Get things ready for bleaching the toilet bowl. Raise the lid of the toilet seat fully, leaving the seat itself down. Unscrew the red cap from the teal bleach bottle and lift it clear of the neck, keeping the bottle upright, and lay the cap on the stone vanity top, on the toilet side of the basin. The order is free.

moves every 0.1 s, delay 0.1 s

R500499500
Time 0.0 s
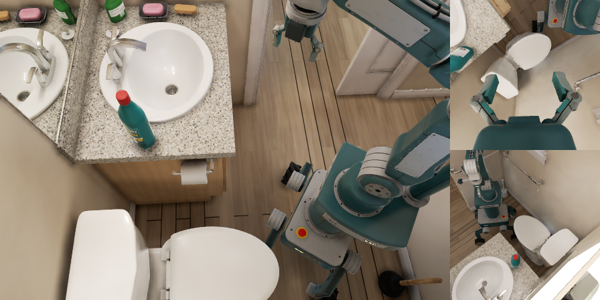C565 R534628366500600500586500450070

B499496500
B495485500
B489470500
B485456500
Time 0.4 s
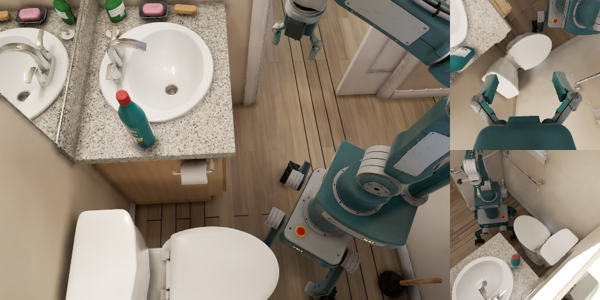C565 R531628370499600501587501450070

B483447500
B482446500
B483451500
B486459500
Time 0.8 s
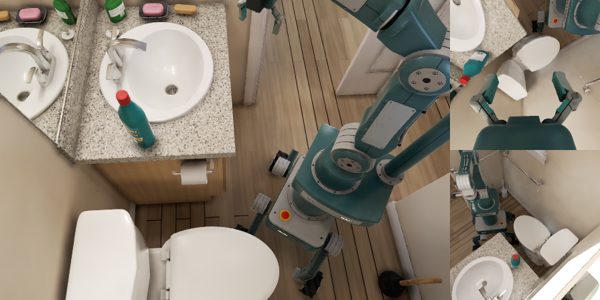C565 R513629390500600500587500450070

B490471500
B494486500
hold
hold
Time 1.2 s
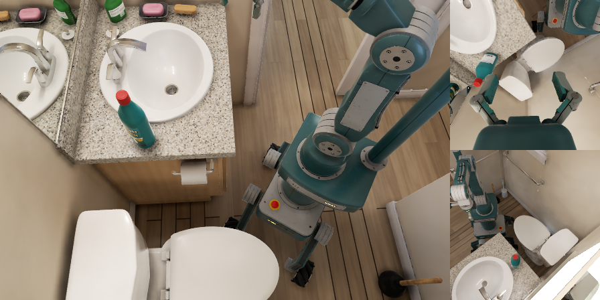C565 R508628396500600500587500450070

hold
hold
hold
hold
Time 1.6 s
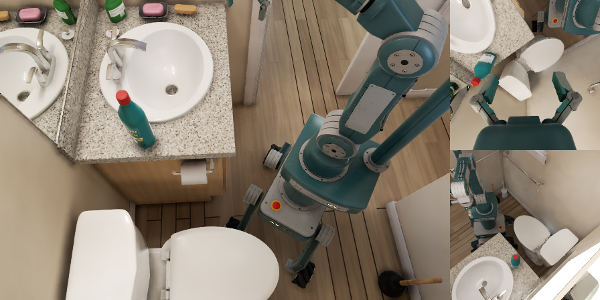C565 R509628395500600500587500450070

hold
hold
hold
R488507498498503502500
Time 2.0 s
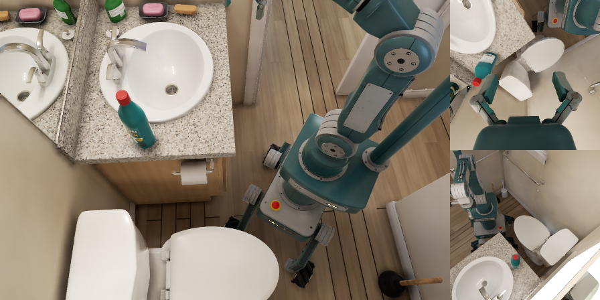C565 R508628396500600500587500450070

R474516496497506504500
R461525493495509505500
R453530489493512507500
R450534485491514507500
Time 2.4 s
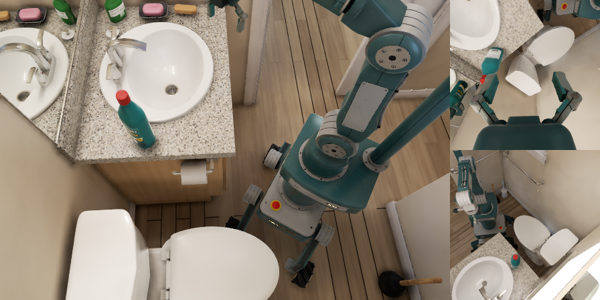C565 R493638392492599493579502439070

R451534481490515506500
R453534478490515505500
R455534475490516505500
R457535472489516504500
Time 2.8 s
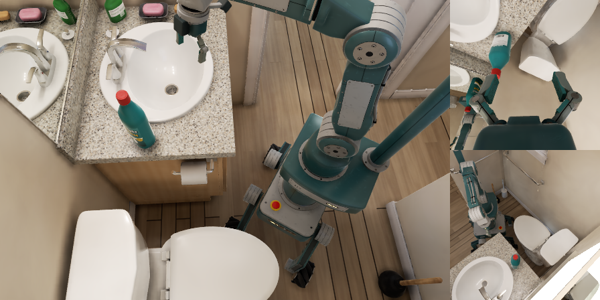C565 R472654383482597482563497423070

R459535469488516503500
R462535466488517502500
R465535464488518501500
R467536462488518500500
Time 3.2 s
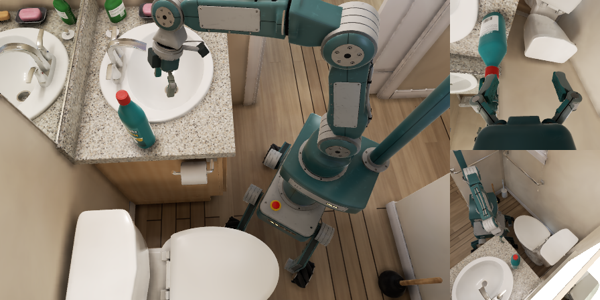C565 R455670369475592471542483411070

R470536460488518499500
R473536458488518498500
R477537456488518497500
R480538455488518497500
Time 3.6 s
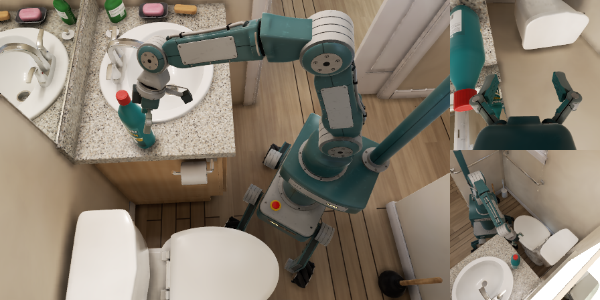C565 R443686351469587462517466407070

R484538454489519496500
R487538454489519495500
R491539454490518494500
R495540453491518494500
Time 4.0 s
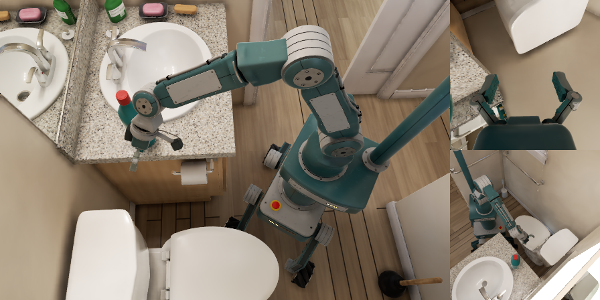C565 R437704331465584458488452413070

R499540453491519493500
R503540454492519493500
R506541455493518493500
R510542456494518493500
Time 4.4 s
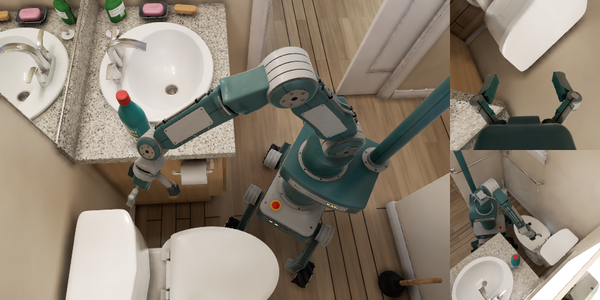C565 R437722311463583458460445426070

R514542457494518492500
R519542458495518493500
R522542461497518493500
R525542463498518493500
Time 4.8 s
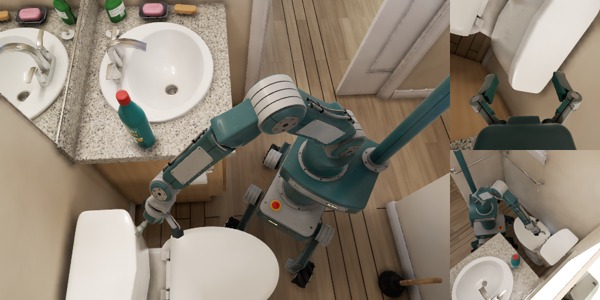C565 R444742293462585463436447444070

R528542465498517494500
R531541468499517495500
R534541471500517495500
R537540473501516496500
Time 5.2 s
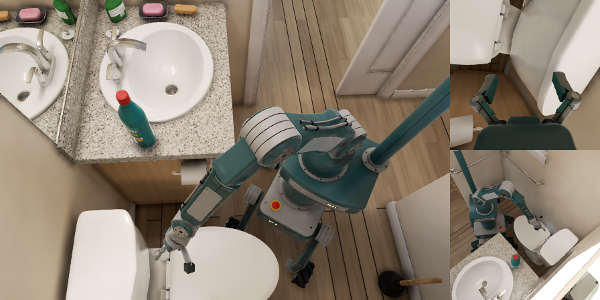C565 R457761279461588472419453464070

R540540476502515497500
R542539479502515498500
R544538482503515500500
R547537486504514501500
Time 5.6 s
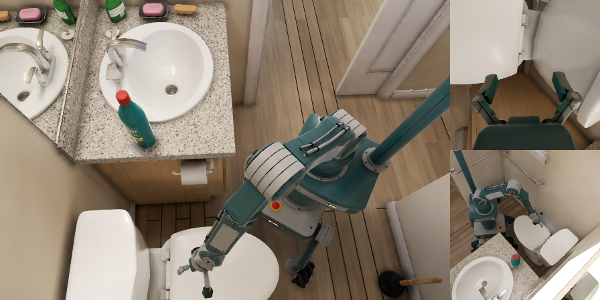C565 R475779269458590485412456483070

R548536490504513502500
R549535493504512503500
R551534496504511505500
R553532500504510507500
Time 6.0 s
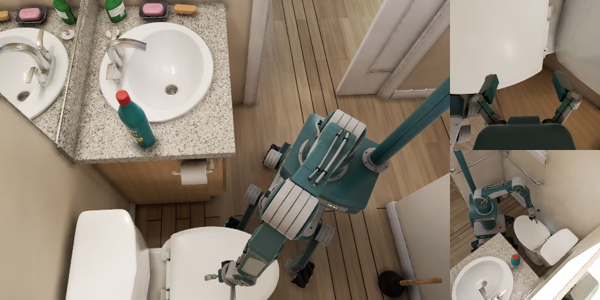C565 R496795266452588498412452496070

R553531503504509508500
R553529506503507510500
R553529508503505512500
R552528511502503513500
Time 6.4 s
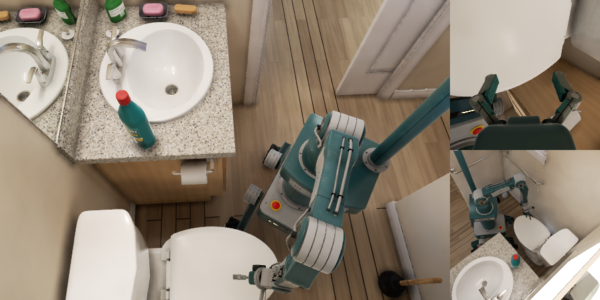C565 R520808268440579509420440503070

R552529514501501514500
R550530515500497515500
R545529515499495514500
R527518510498496508500
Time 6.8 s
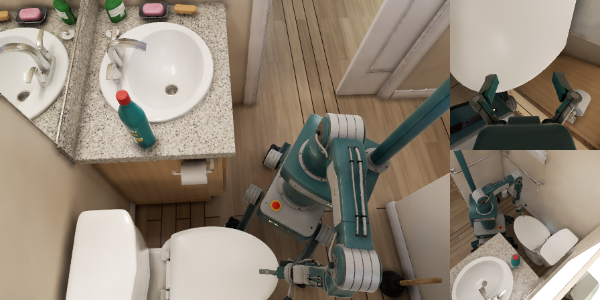C565 R541822274424565507435424501070

R509506504
R500499501500500500500
hold
hold
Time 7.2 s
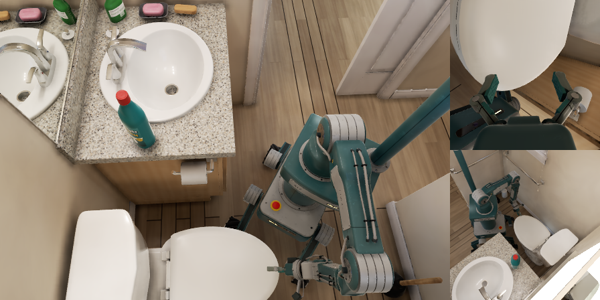C565 R544823275422563505437422501070

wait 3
R499497501
hold
hold
R500499501
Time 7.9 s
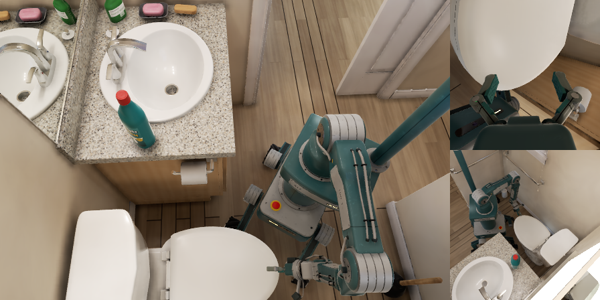C565 R543823275422563505437422501070

hold
R506507503499498502500
R518521507498495505500
R521529508498493505500
R516528507499494503500
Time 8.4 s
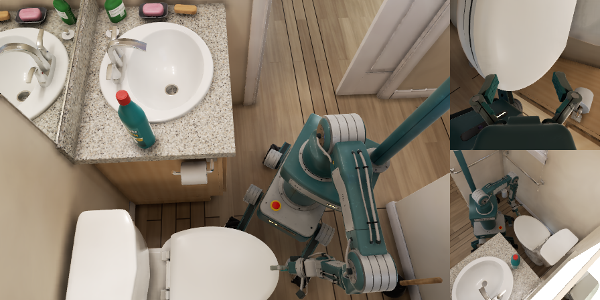C565 R549831277419559499441419499070

R508519504499496502500
R503508502
hold
hold
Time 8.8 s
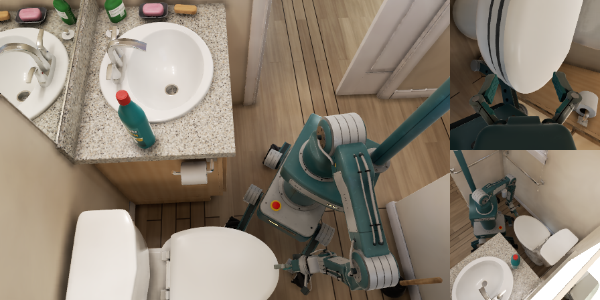C565 R551836278418557496443418497070

hold
R498500501
R496501501
R495502500
R496502500
R496502500
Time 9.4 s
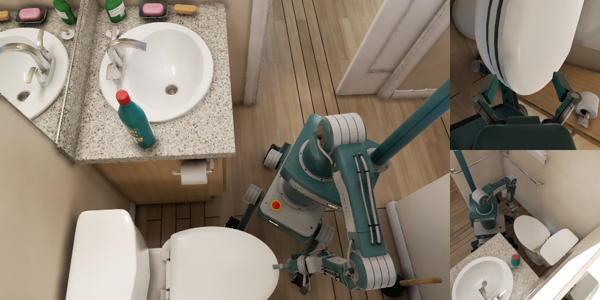C565 R550838278418557496443418497070

R496502500
R495503500
R495502501
R495502501
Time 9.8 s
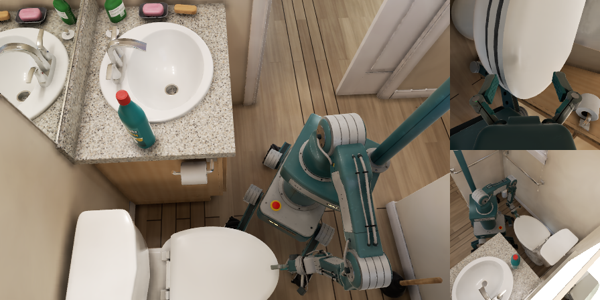C565 R548839277418557496443418497070

R496502501
R496502501
R495502500
R495502500
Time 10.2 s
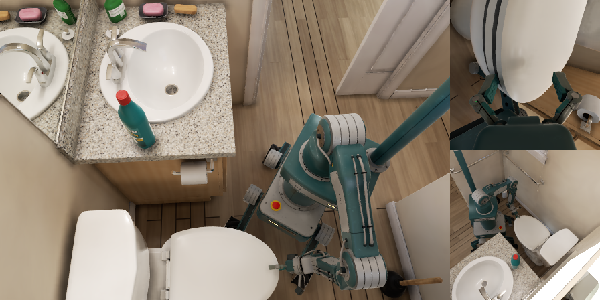C565 R546841277418557496443418497070

R501497501
R501496501
hold
hold
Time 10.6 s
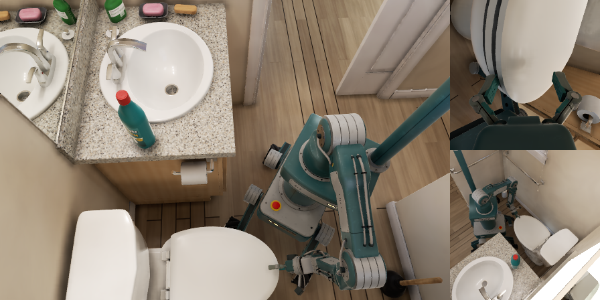C565 R546840277418557496443418497070

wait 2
R499498500
R498497500
R498495501
R498493501
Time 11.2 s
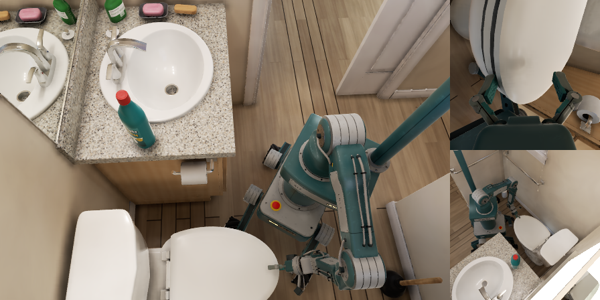C565 R546840277418557496443418497070

R498492501
R497491501
R496488500
R495484500
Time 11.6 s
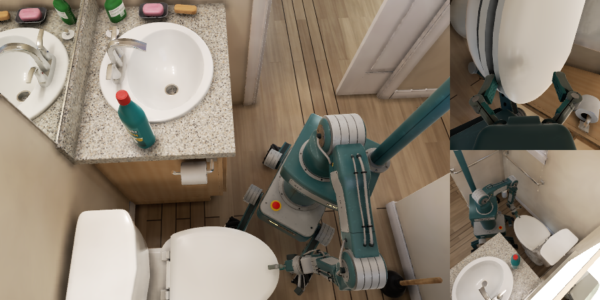C565 R546837277418558496442418497070

R493476500
R491467500
R489458500500500501500
R486452500
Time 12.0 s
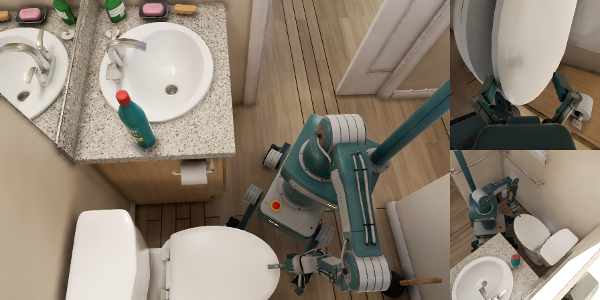C565 R544827277419558496442419497070

R482449500
R480448500
R477448500
R477452500
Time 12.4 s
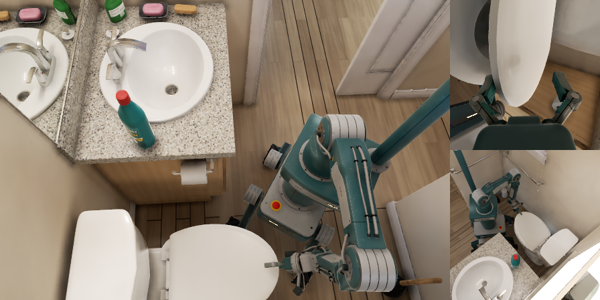C565 R537806277419558496442419497070

R484470500
R494488500
hold
R499498501
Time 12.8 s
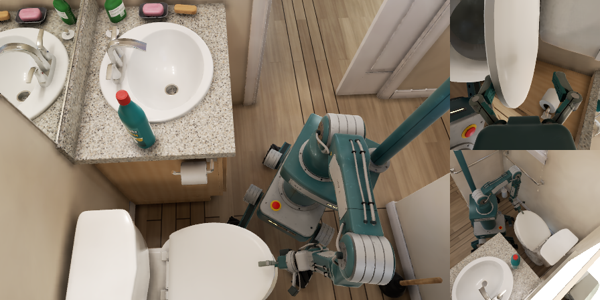C565 R532795277418558496442418497070

R498496500500499500500
R493488497500494499500
R486477493500488498500
R479467492500484497500
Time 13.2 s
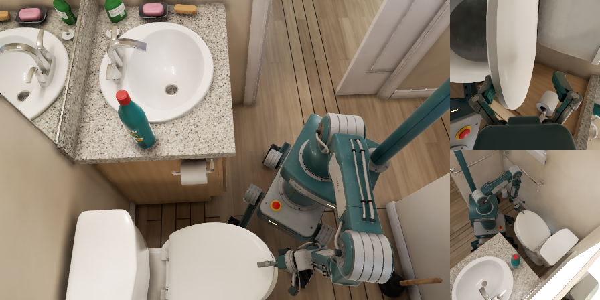C565 R530791275420559489442419491070

R474460494500482496500
R469457495501481496500
R466457496501481496500
R463457496501482496500
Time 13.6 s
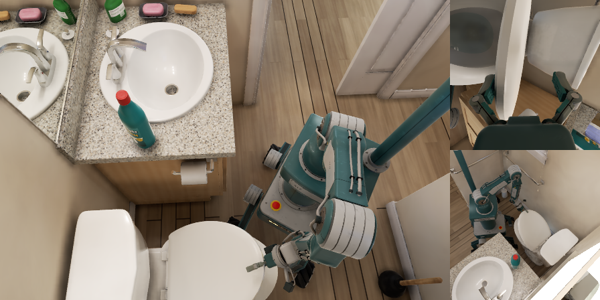C565 R518774272430564469441423474070

R460459496502483496500
R457461496503485496500
R455463497503487496500
R453466497503490496500
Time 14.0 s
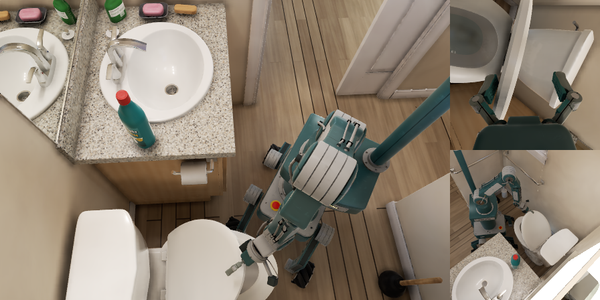C565 R500758270442570458444428459070

R451469497503492496500
R449472498503495496500
R447474498503499496500
R446477499503502497500
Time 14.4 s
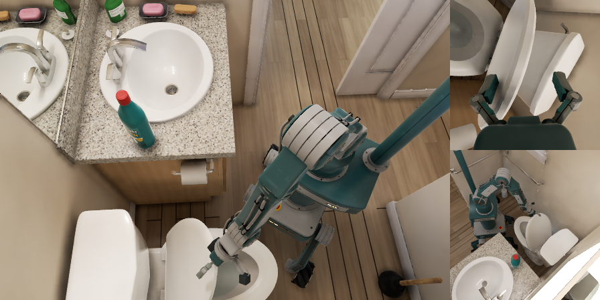C565 R479746269450575458442434452070

R446480499503504497500
R446483499503506496500
R446486500503506496500
R445489500502506497500
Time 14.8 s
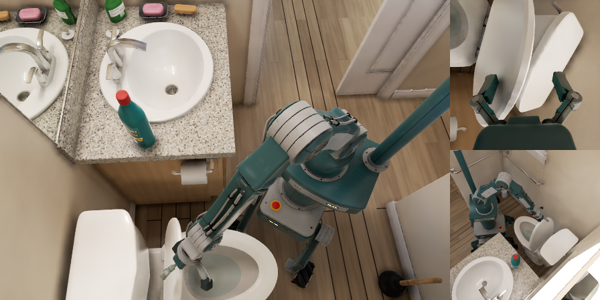C565 R456739268451580465435440453070

R446491500502505497500
R452494500502504497500
R459497501502504497500
R470499500
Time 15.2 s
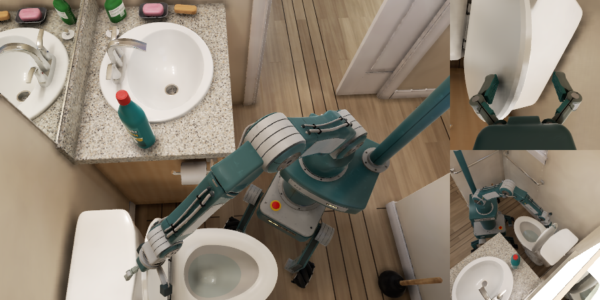C565 R434737267454584471429446456070

R479499500501502499500
R487499500
R493499500
R497499501500500500500
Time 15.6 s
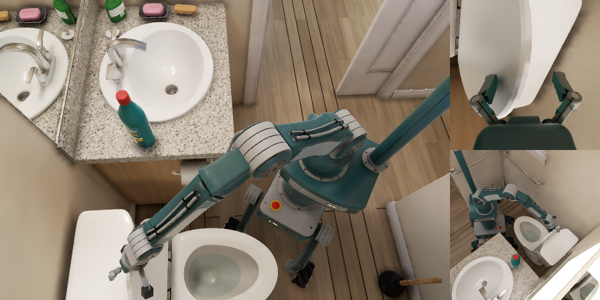C565 R427738267454585473427447457070

hold
hold
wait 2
R502497500
hold
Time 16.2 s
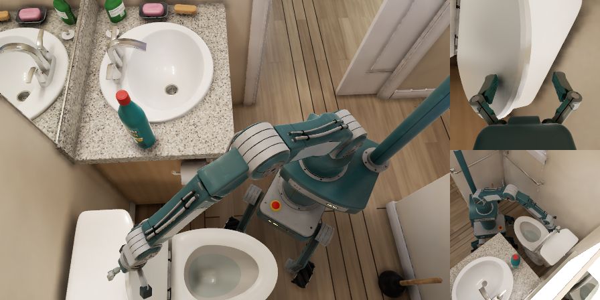C565 R427738267454585473427447457070

R502498500
hold
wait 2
R504486500499502499500
R507471502498505498500
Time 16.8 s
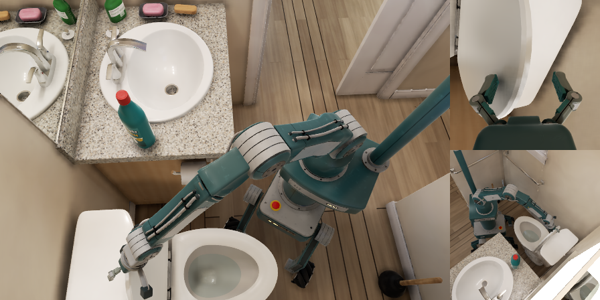C565 R428737267455585473427447457070

R507456509497509496500
R505448517496514493500
R499446527496518490500
R494451536497520489500
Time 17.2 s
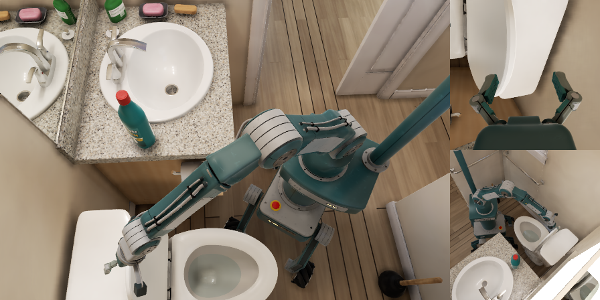C565 R430718272457587476417451472070

R491457543498522489500
R490461548498523489500
R489465551498523489500
R490468553499523489494
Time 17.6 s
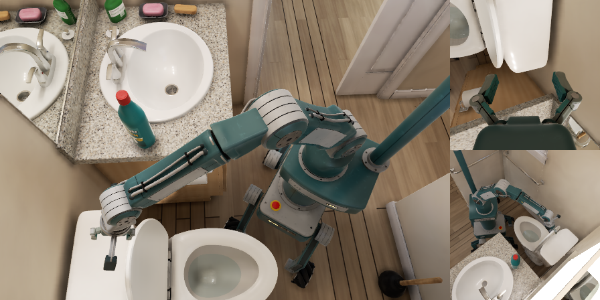C565 R425700291466593485406466503070

R492472554499523489500
R493473556499524490481
R495475557499524490500
R497477558500523491476
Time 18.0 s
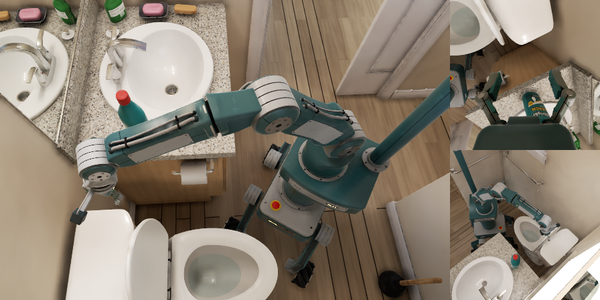C565 R422689314477597493409481537051

R499479559500523491500
R501480559500523491483
R503482559500523492500
R505483560500524493500
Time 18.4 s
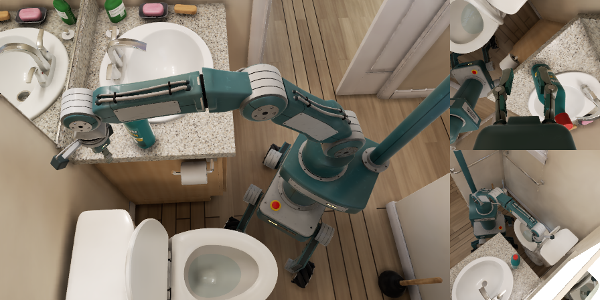C565 R421680339488599498425492566025

R507485560500523493500
R508488559499522494500
R508492554500520496500
R508494547500518497500
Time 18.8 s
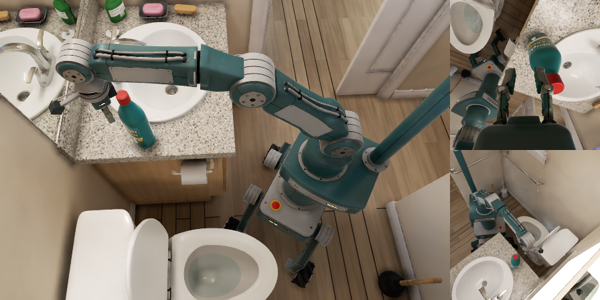C565 R423675364497600500451499587025

R506497536500514498500
R505498527500509499500
R503499514500505499500
hold
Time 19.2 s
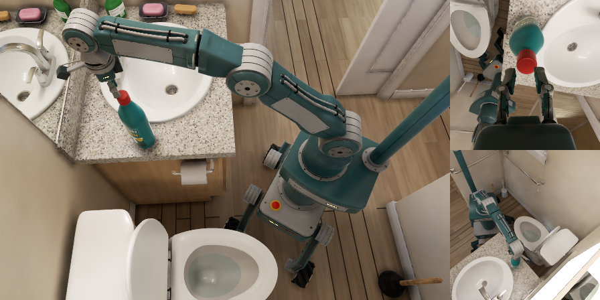C565 R425674379500600500467500595025

R501499500501500500500
hold
hold
hold
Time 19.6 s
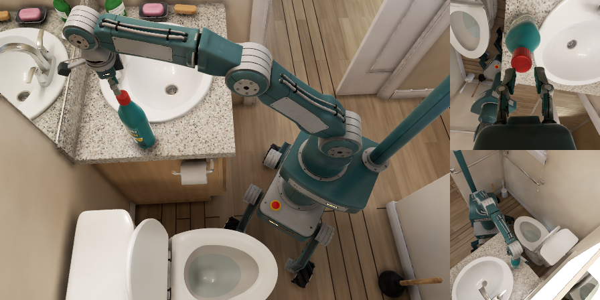C565 R425674379500600500468500595025

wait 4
R504505499
R508517497
R508523496
R505522498
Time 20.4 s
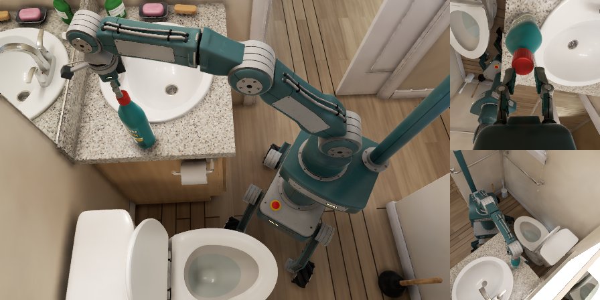C565 R427680378501600500468500595025

R501523500
R500530500499500499497
R500532500
R500533500
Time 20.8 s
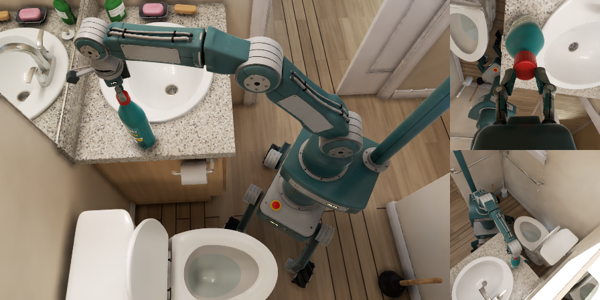C565 R427680378497600501468498595029

R499531500499491496500
R499529500499475496500
R499527501499464496490
R499527501499460496500
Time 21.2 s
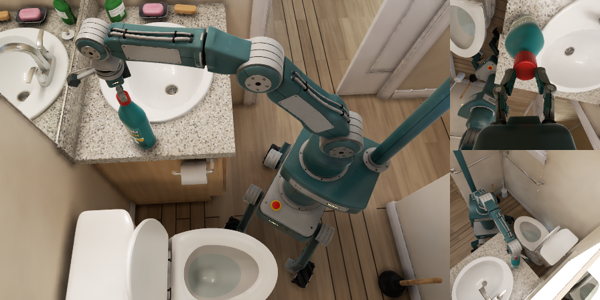C565 R427680378497600501448498585028

R498527501500459496497
R499527501500460497500
R499527501499473497500
hold
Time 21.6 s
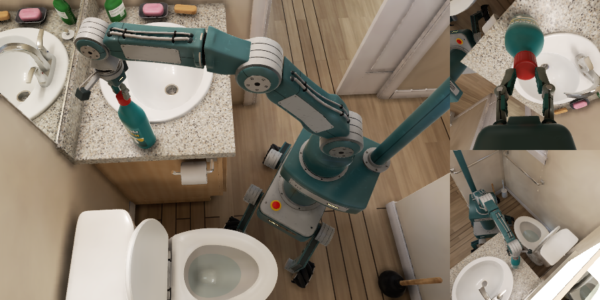C565 R427680378497600501410497544028

hold
R499526501499499497494
hold
hold
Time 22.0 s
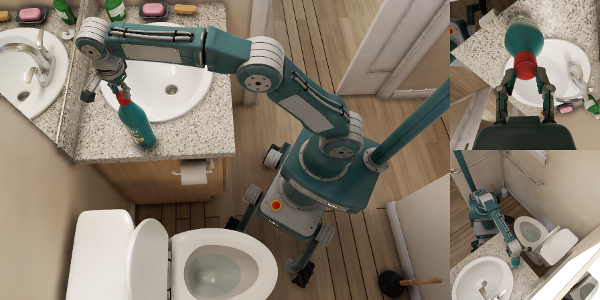C565 R427680378496600500409497541027

R500513500
R502502500500500496510
R502499500
R501498500500500499519
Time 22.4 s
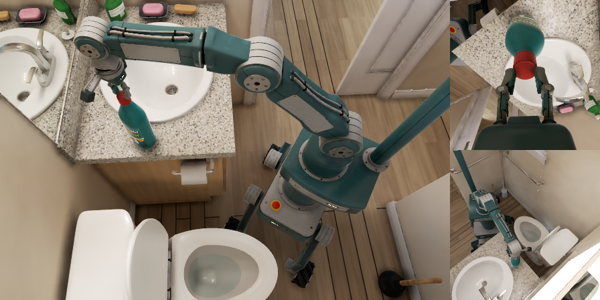C565 R427680378499600501409499541033

R501496500
R502497500
R502506500
R502515500
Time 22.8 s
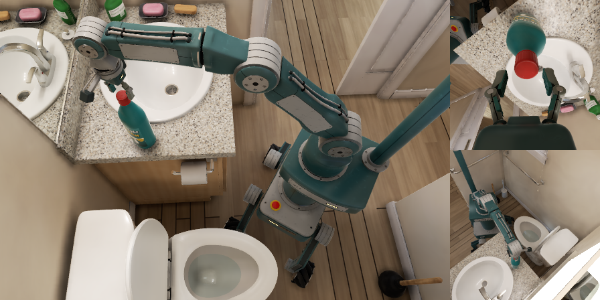C565 R427680378500600500409500541047

R501514500
R501507500
hold
hold
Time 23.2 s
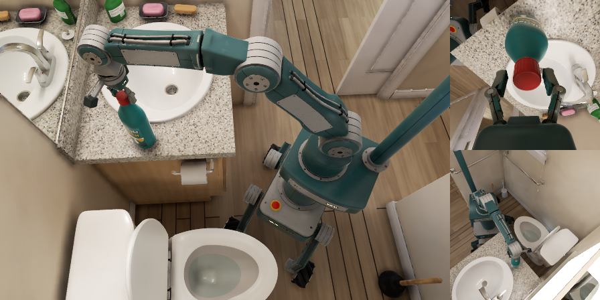C565 R427686378500600500409500541047

R502498500500500500460
R502498500500500500460
R501498500500500500460
R501499500500499500465
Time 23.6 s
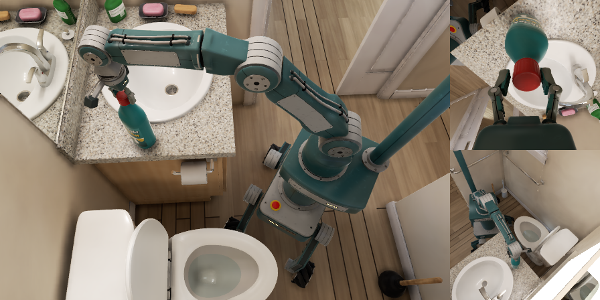C565 R428686378500600500409500541035

hold
R501503500
R501506500500497500500
R501507500499479500500
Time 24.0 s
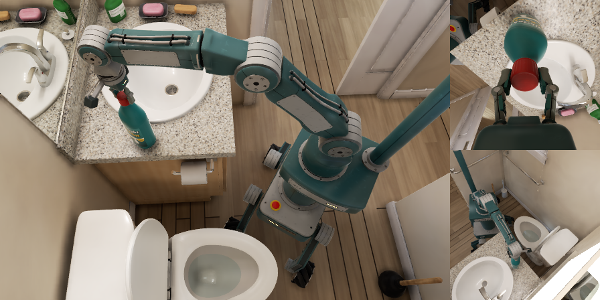C565 R427686378500600500408500539034

R501507500499458500500
R501507499500449500500
R501507499499447500500
R501507499499446500500
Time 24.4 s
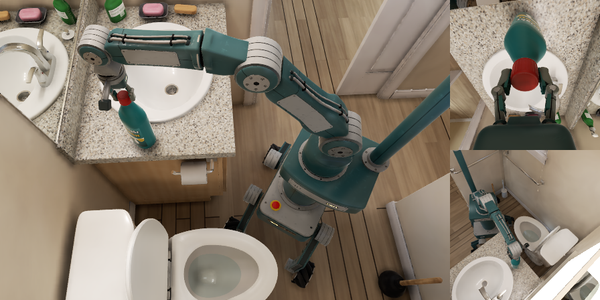C565 R427686378500600501402500481034

R501507500499447499500
R502507499499447499500
R502507499499447499500
R502508499499446499500
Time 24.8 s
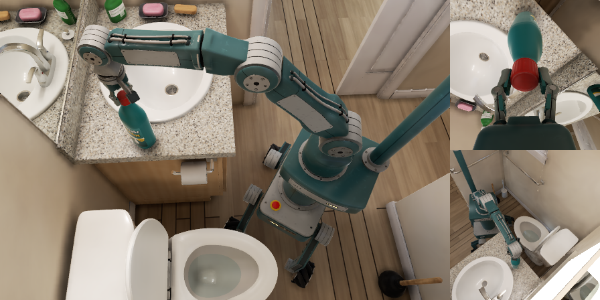C565 R427685378499600501444500417034

R502508500499446499500
R502508500499447498500
R502508500500447498500
R502508499500446498500
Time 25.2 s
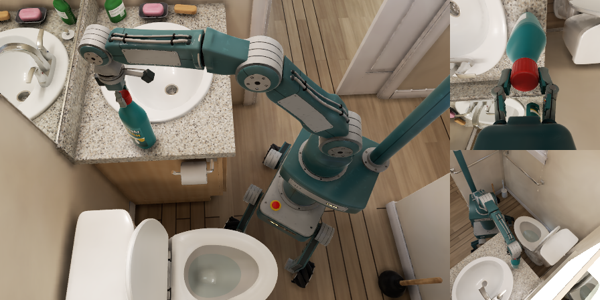C565 R427685378499600500520501402034

R502508500500446498500
R502508500499447498500
R502508500499447498500
R502508500500447498500
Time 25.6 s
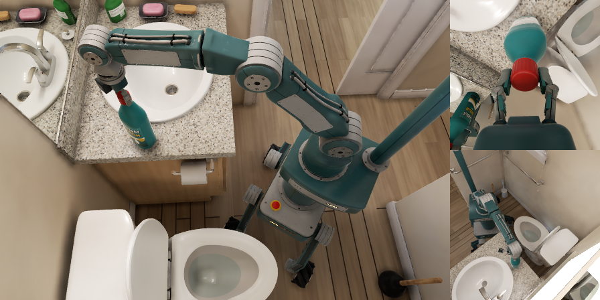C565 R427685378498600500584501445034

R502509500500447498500
R502509501500446498500
R503509501500446498500
R502509501500447498500
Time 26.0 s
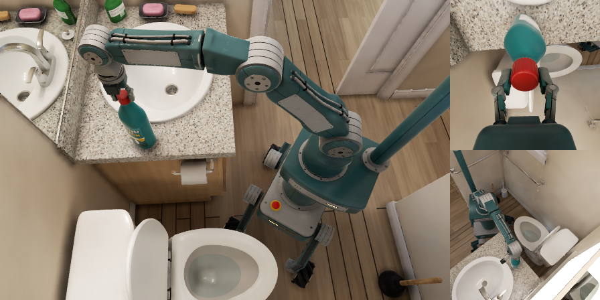C565 R427685377498600500598502521034

R502509501500447498500
R502509501500447498500
R502508501501451498500
R502501501501469498500
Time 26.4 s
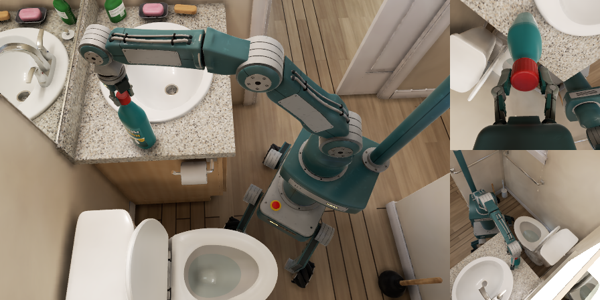C565 R427685377498600500555501584034

R502493501500488498500
R502481501
R502473501
R502480500
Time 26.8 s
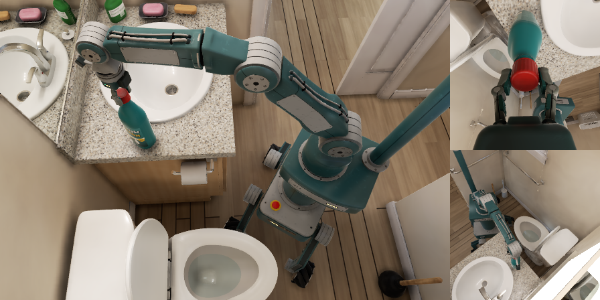C565 R427680378500600500538500593034

hold
hold
R501498500
hold
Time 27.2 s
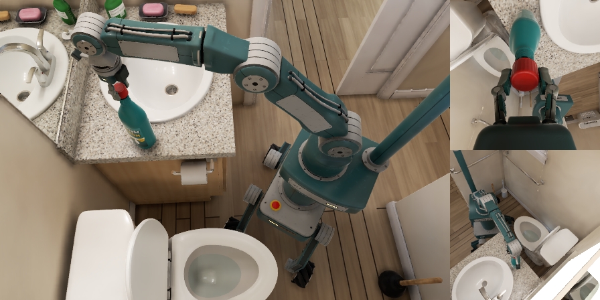C565 R428677378500600500538500593034

hold
R510498500500505500500
R520498500500510500500
R527498500500514500500
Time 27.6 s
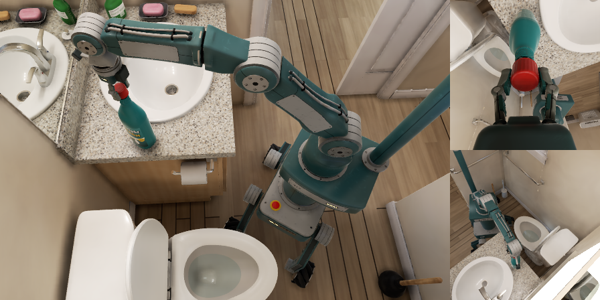C565 R430677378500600500543500590034

R531499500500517500500
R531500500500519500500
R529502500500519500500
R526504499500518500500
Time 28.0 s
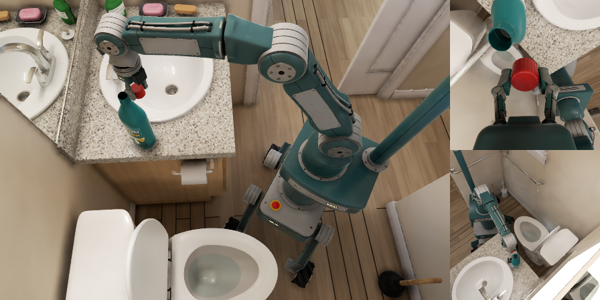C565 R442678378500600500564500577034

R525506499500518500500
R523508500500519499500
R521510500500519499500
R519513500501518500500
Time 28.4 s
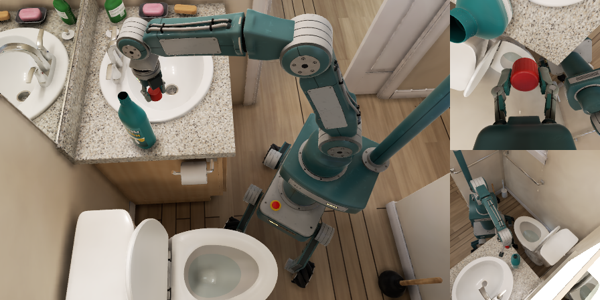C565 R452682378500600500583500555034

R517516500501518500500
R516518500500519500500
R515520500500519500500
R513523500500518500500
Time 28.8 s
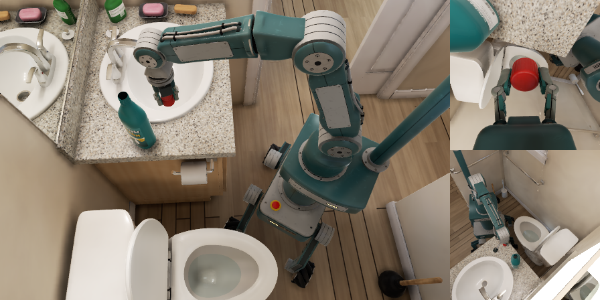C565 R459690378500600500595500530034

R511527500500518500500
R510530500500519500500
R509533499500519500500
R508537499500518500500
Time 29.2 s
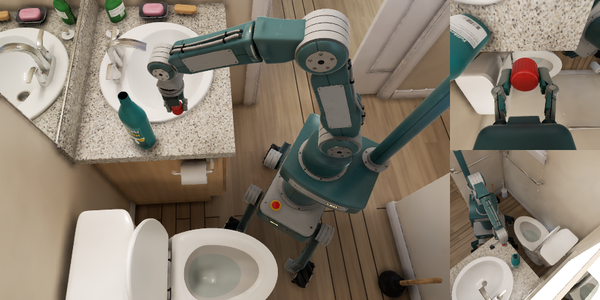C565 R463703378500600500600500502034

R507540500500517500500
R506544500500513501500
R505548500500508501500
R503547500
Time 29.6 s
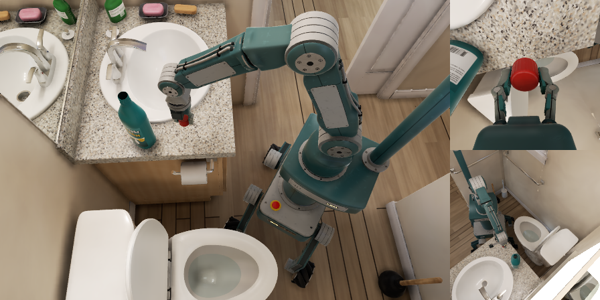C565 R466722377500600500598500480034

R502542500
R502535500
R501527500
R501518500
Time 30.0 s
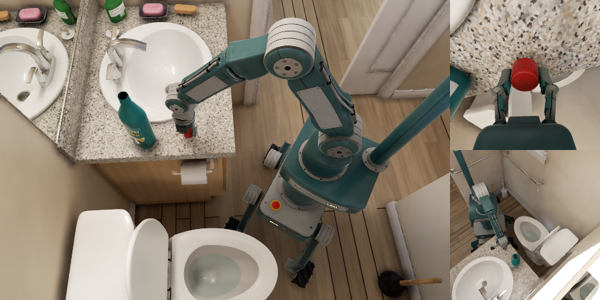C565 R466740378500600500598500479034

R502511500
R501507500
R501504500
hold
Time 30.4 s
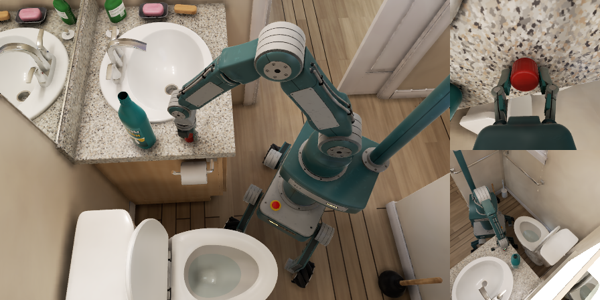C565 R466746378500600500598500479034

hold
R501498500
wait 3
R501498500500500500517
hold
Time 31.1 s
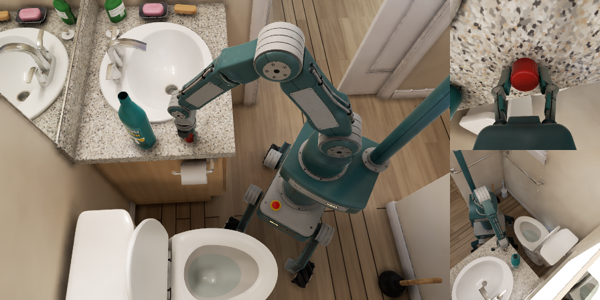C565 R466746378500600500598500479035

hold
hold
R501494500500500500509
R501484500
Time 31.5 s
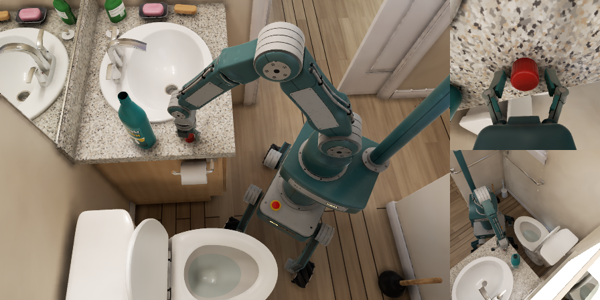C565 R466745378500600500598500479057

R502471499500500500512
R503457497
R507448493
R512447489
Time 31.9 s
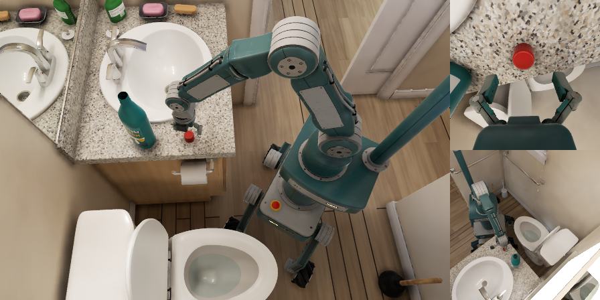C565 R468728376500600500598500479069

R517452485
R520458481
R519468482
R514480487
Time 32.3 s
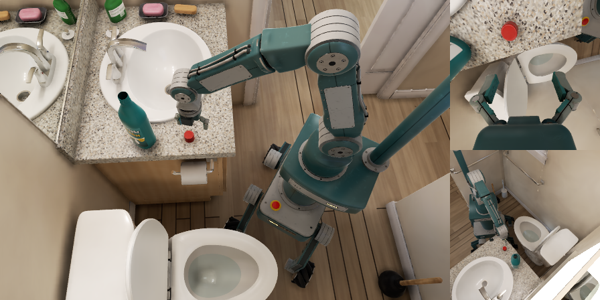C565 R475711369499600500598500479069

R509491492
R504496497
hold
hold
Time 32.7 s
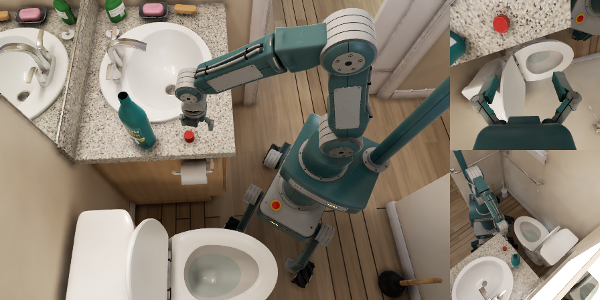C565 R477708367500600500598500479069

hold
hold
hold
R500499500
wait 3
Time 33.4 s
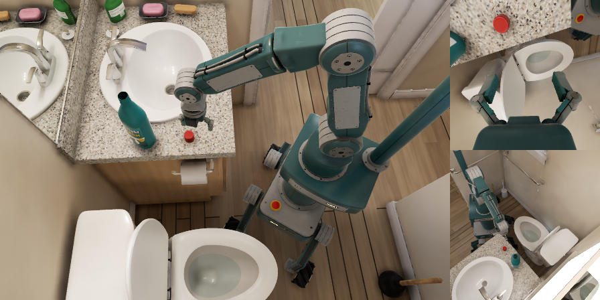C565 R477709367500600500598500479069

hold
hold
hold
hold
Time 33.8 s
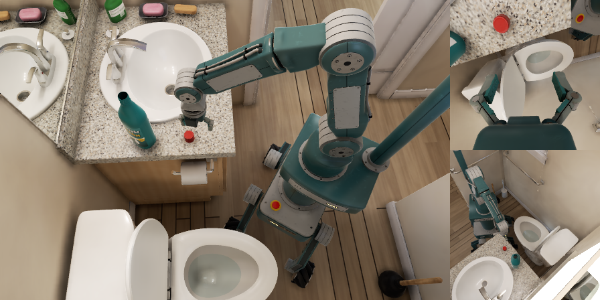C565 R477709367500600500598500479069

hold
hold
hold
hold
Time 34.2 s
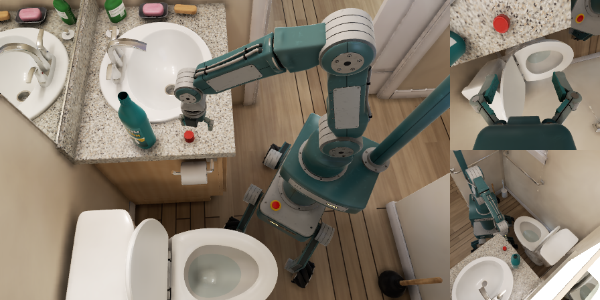C565 R477709367500600500598500479069

done
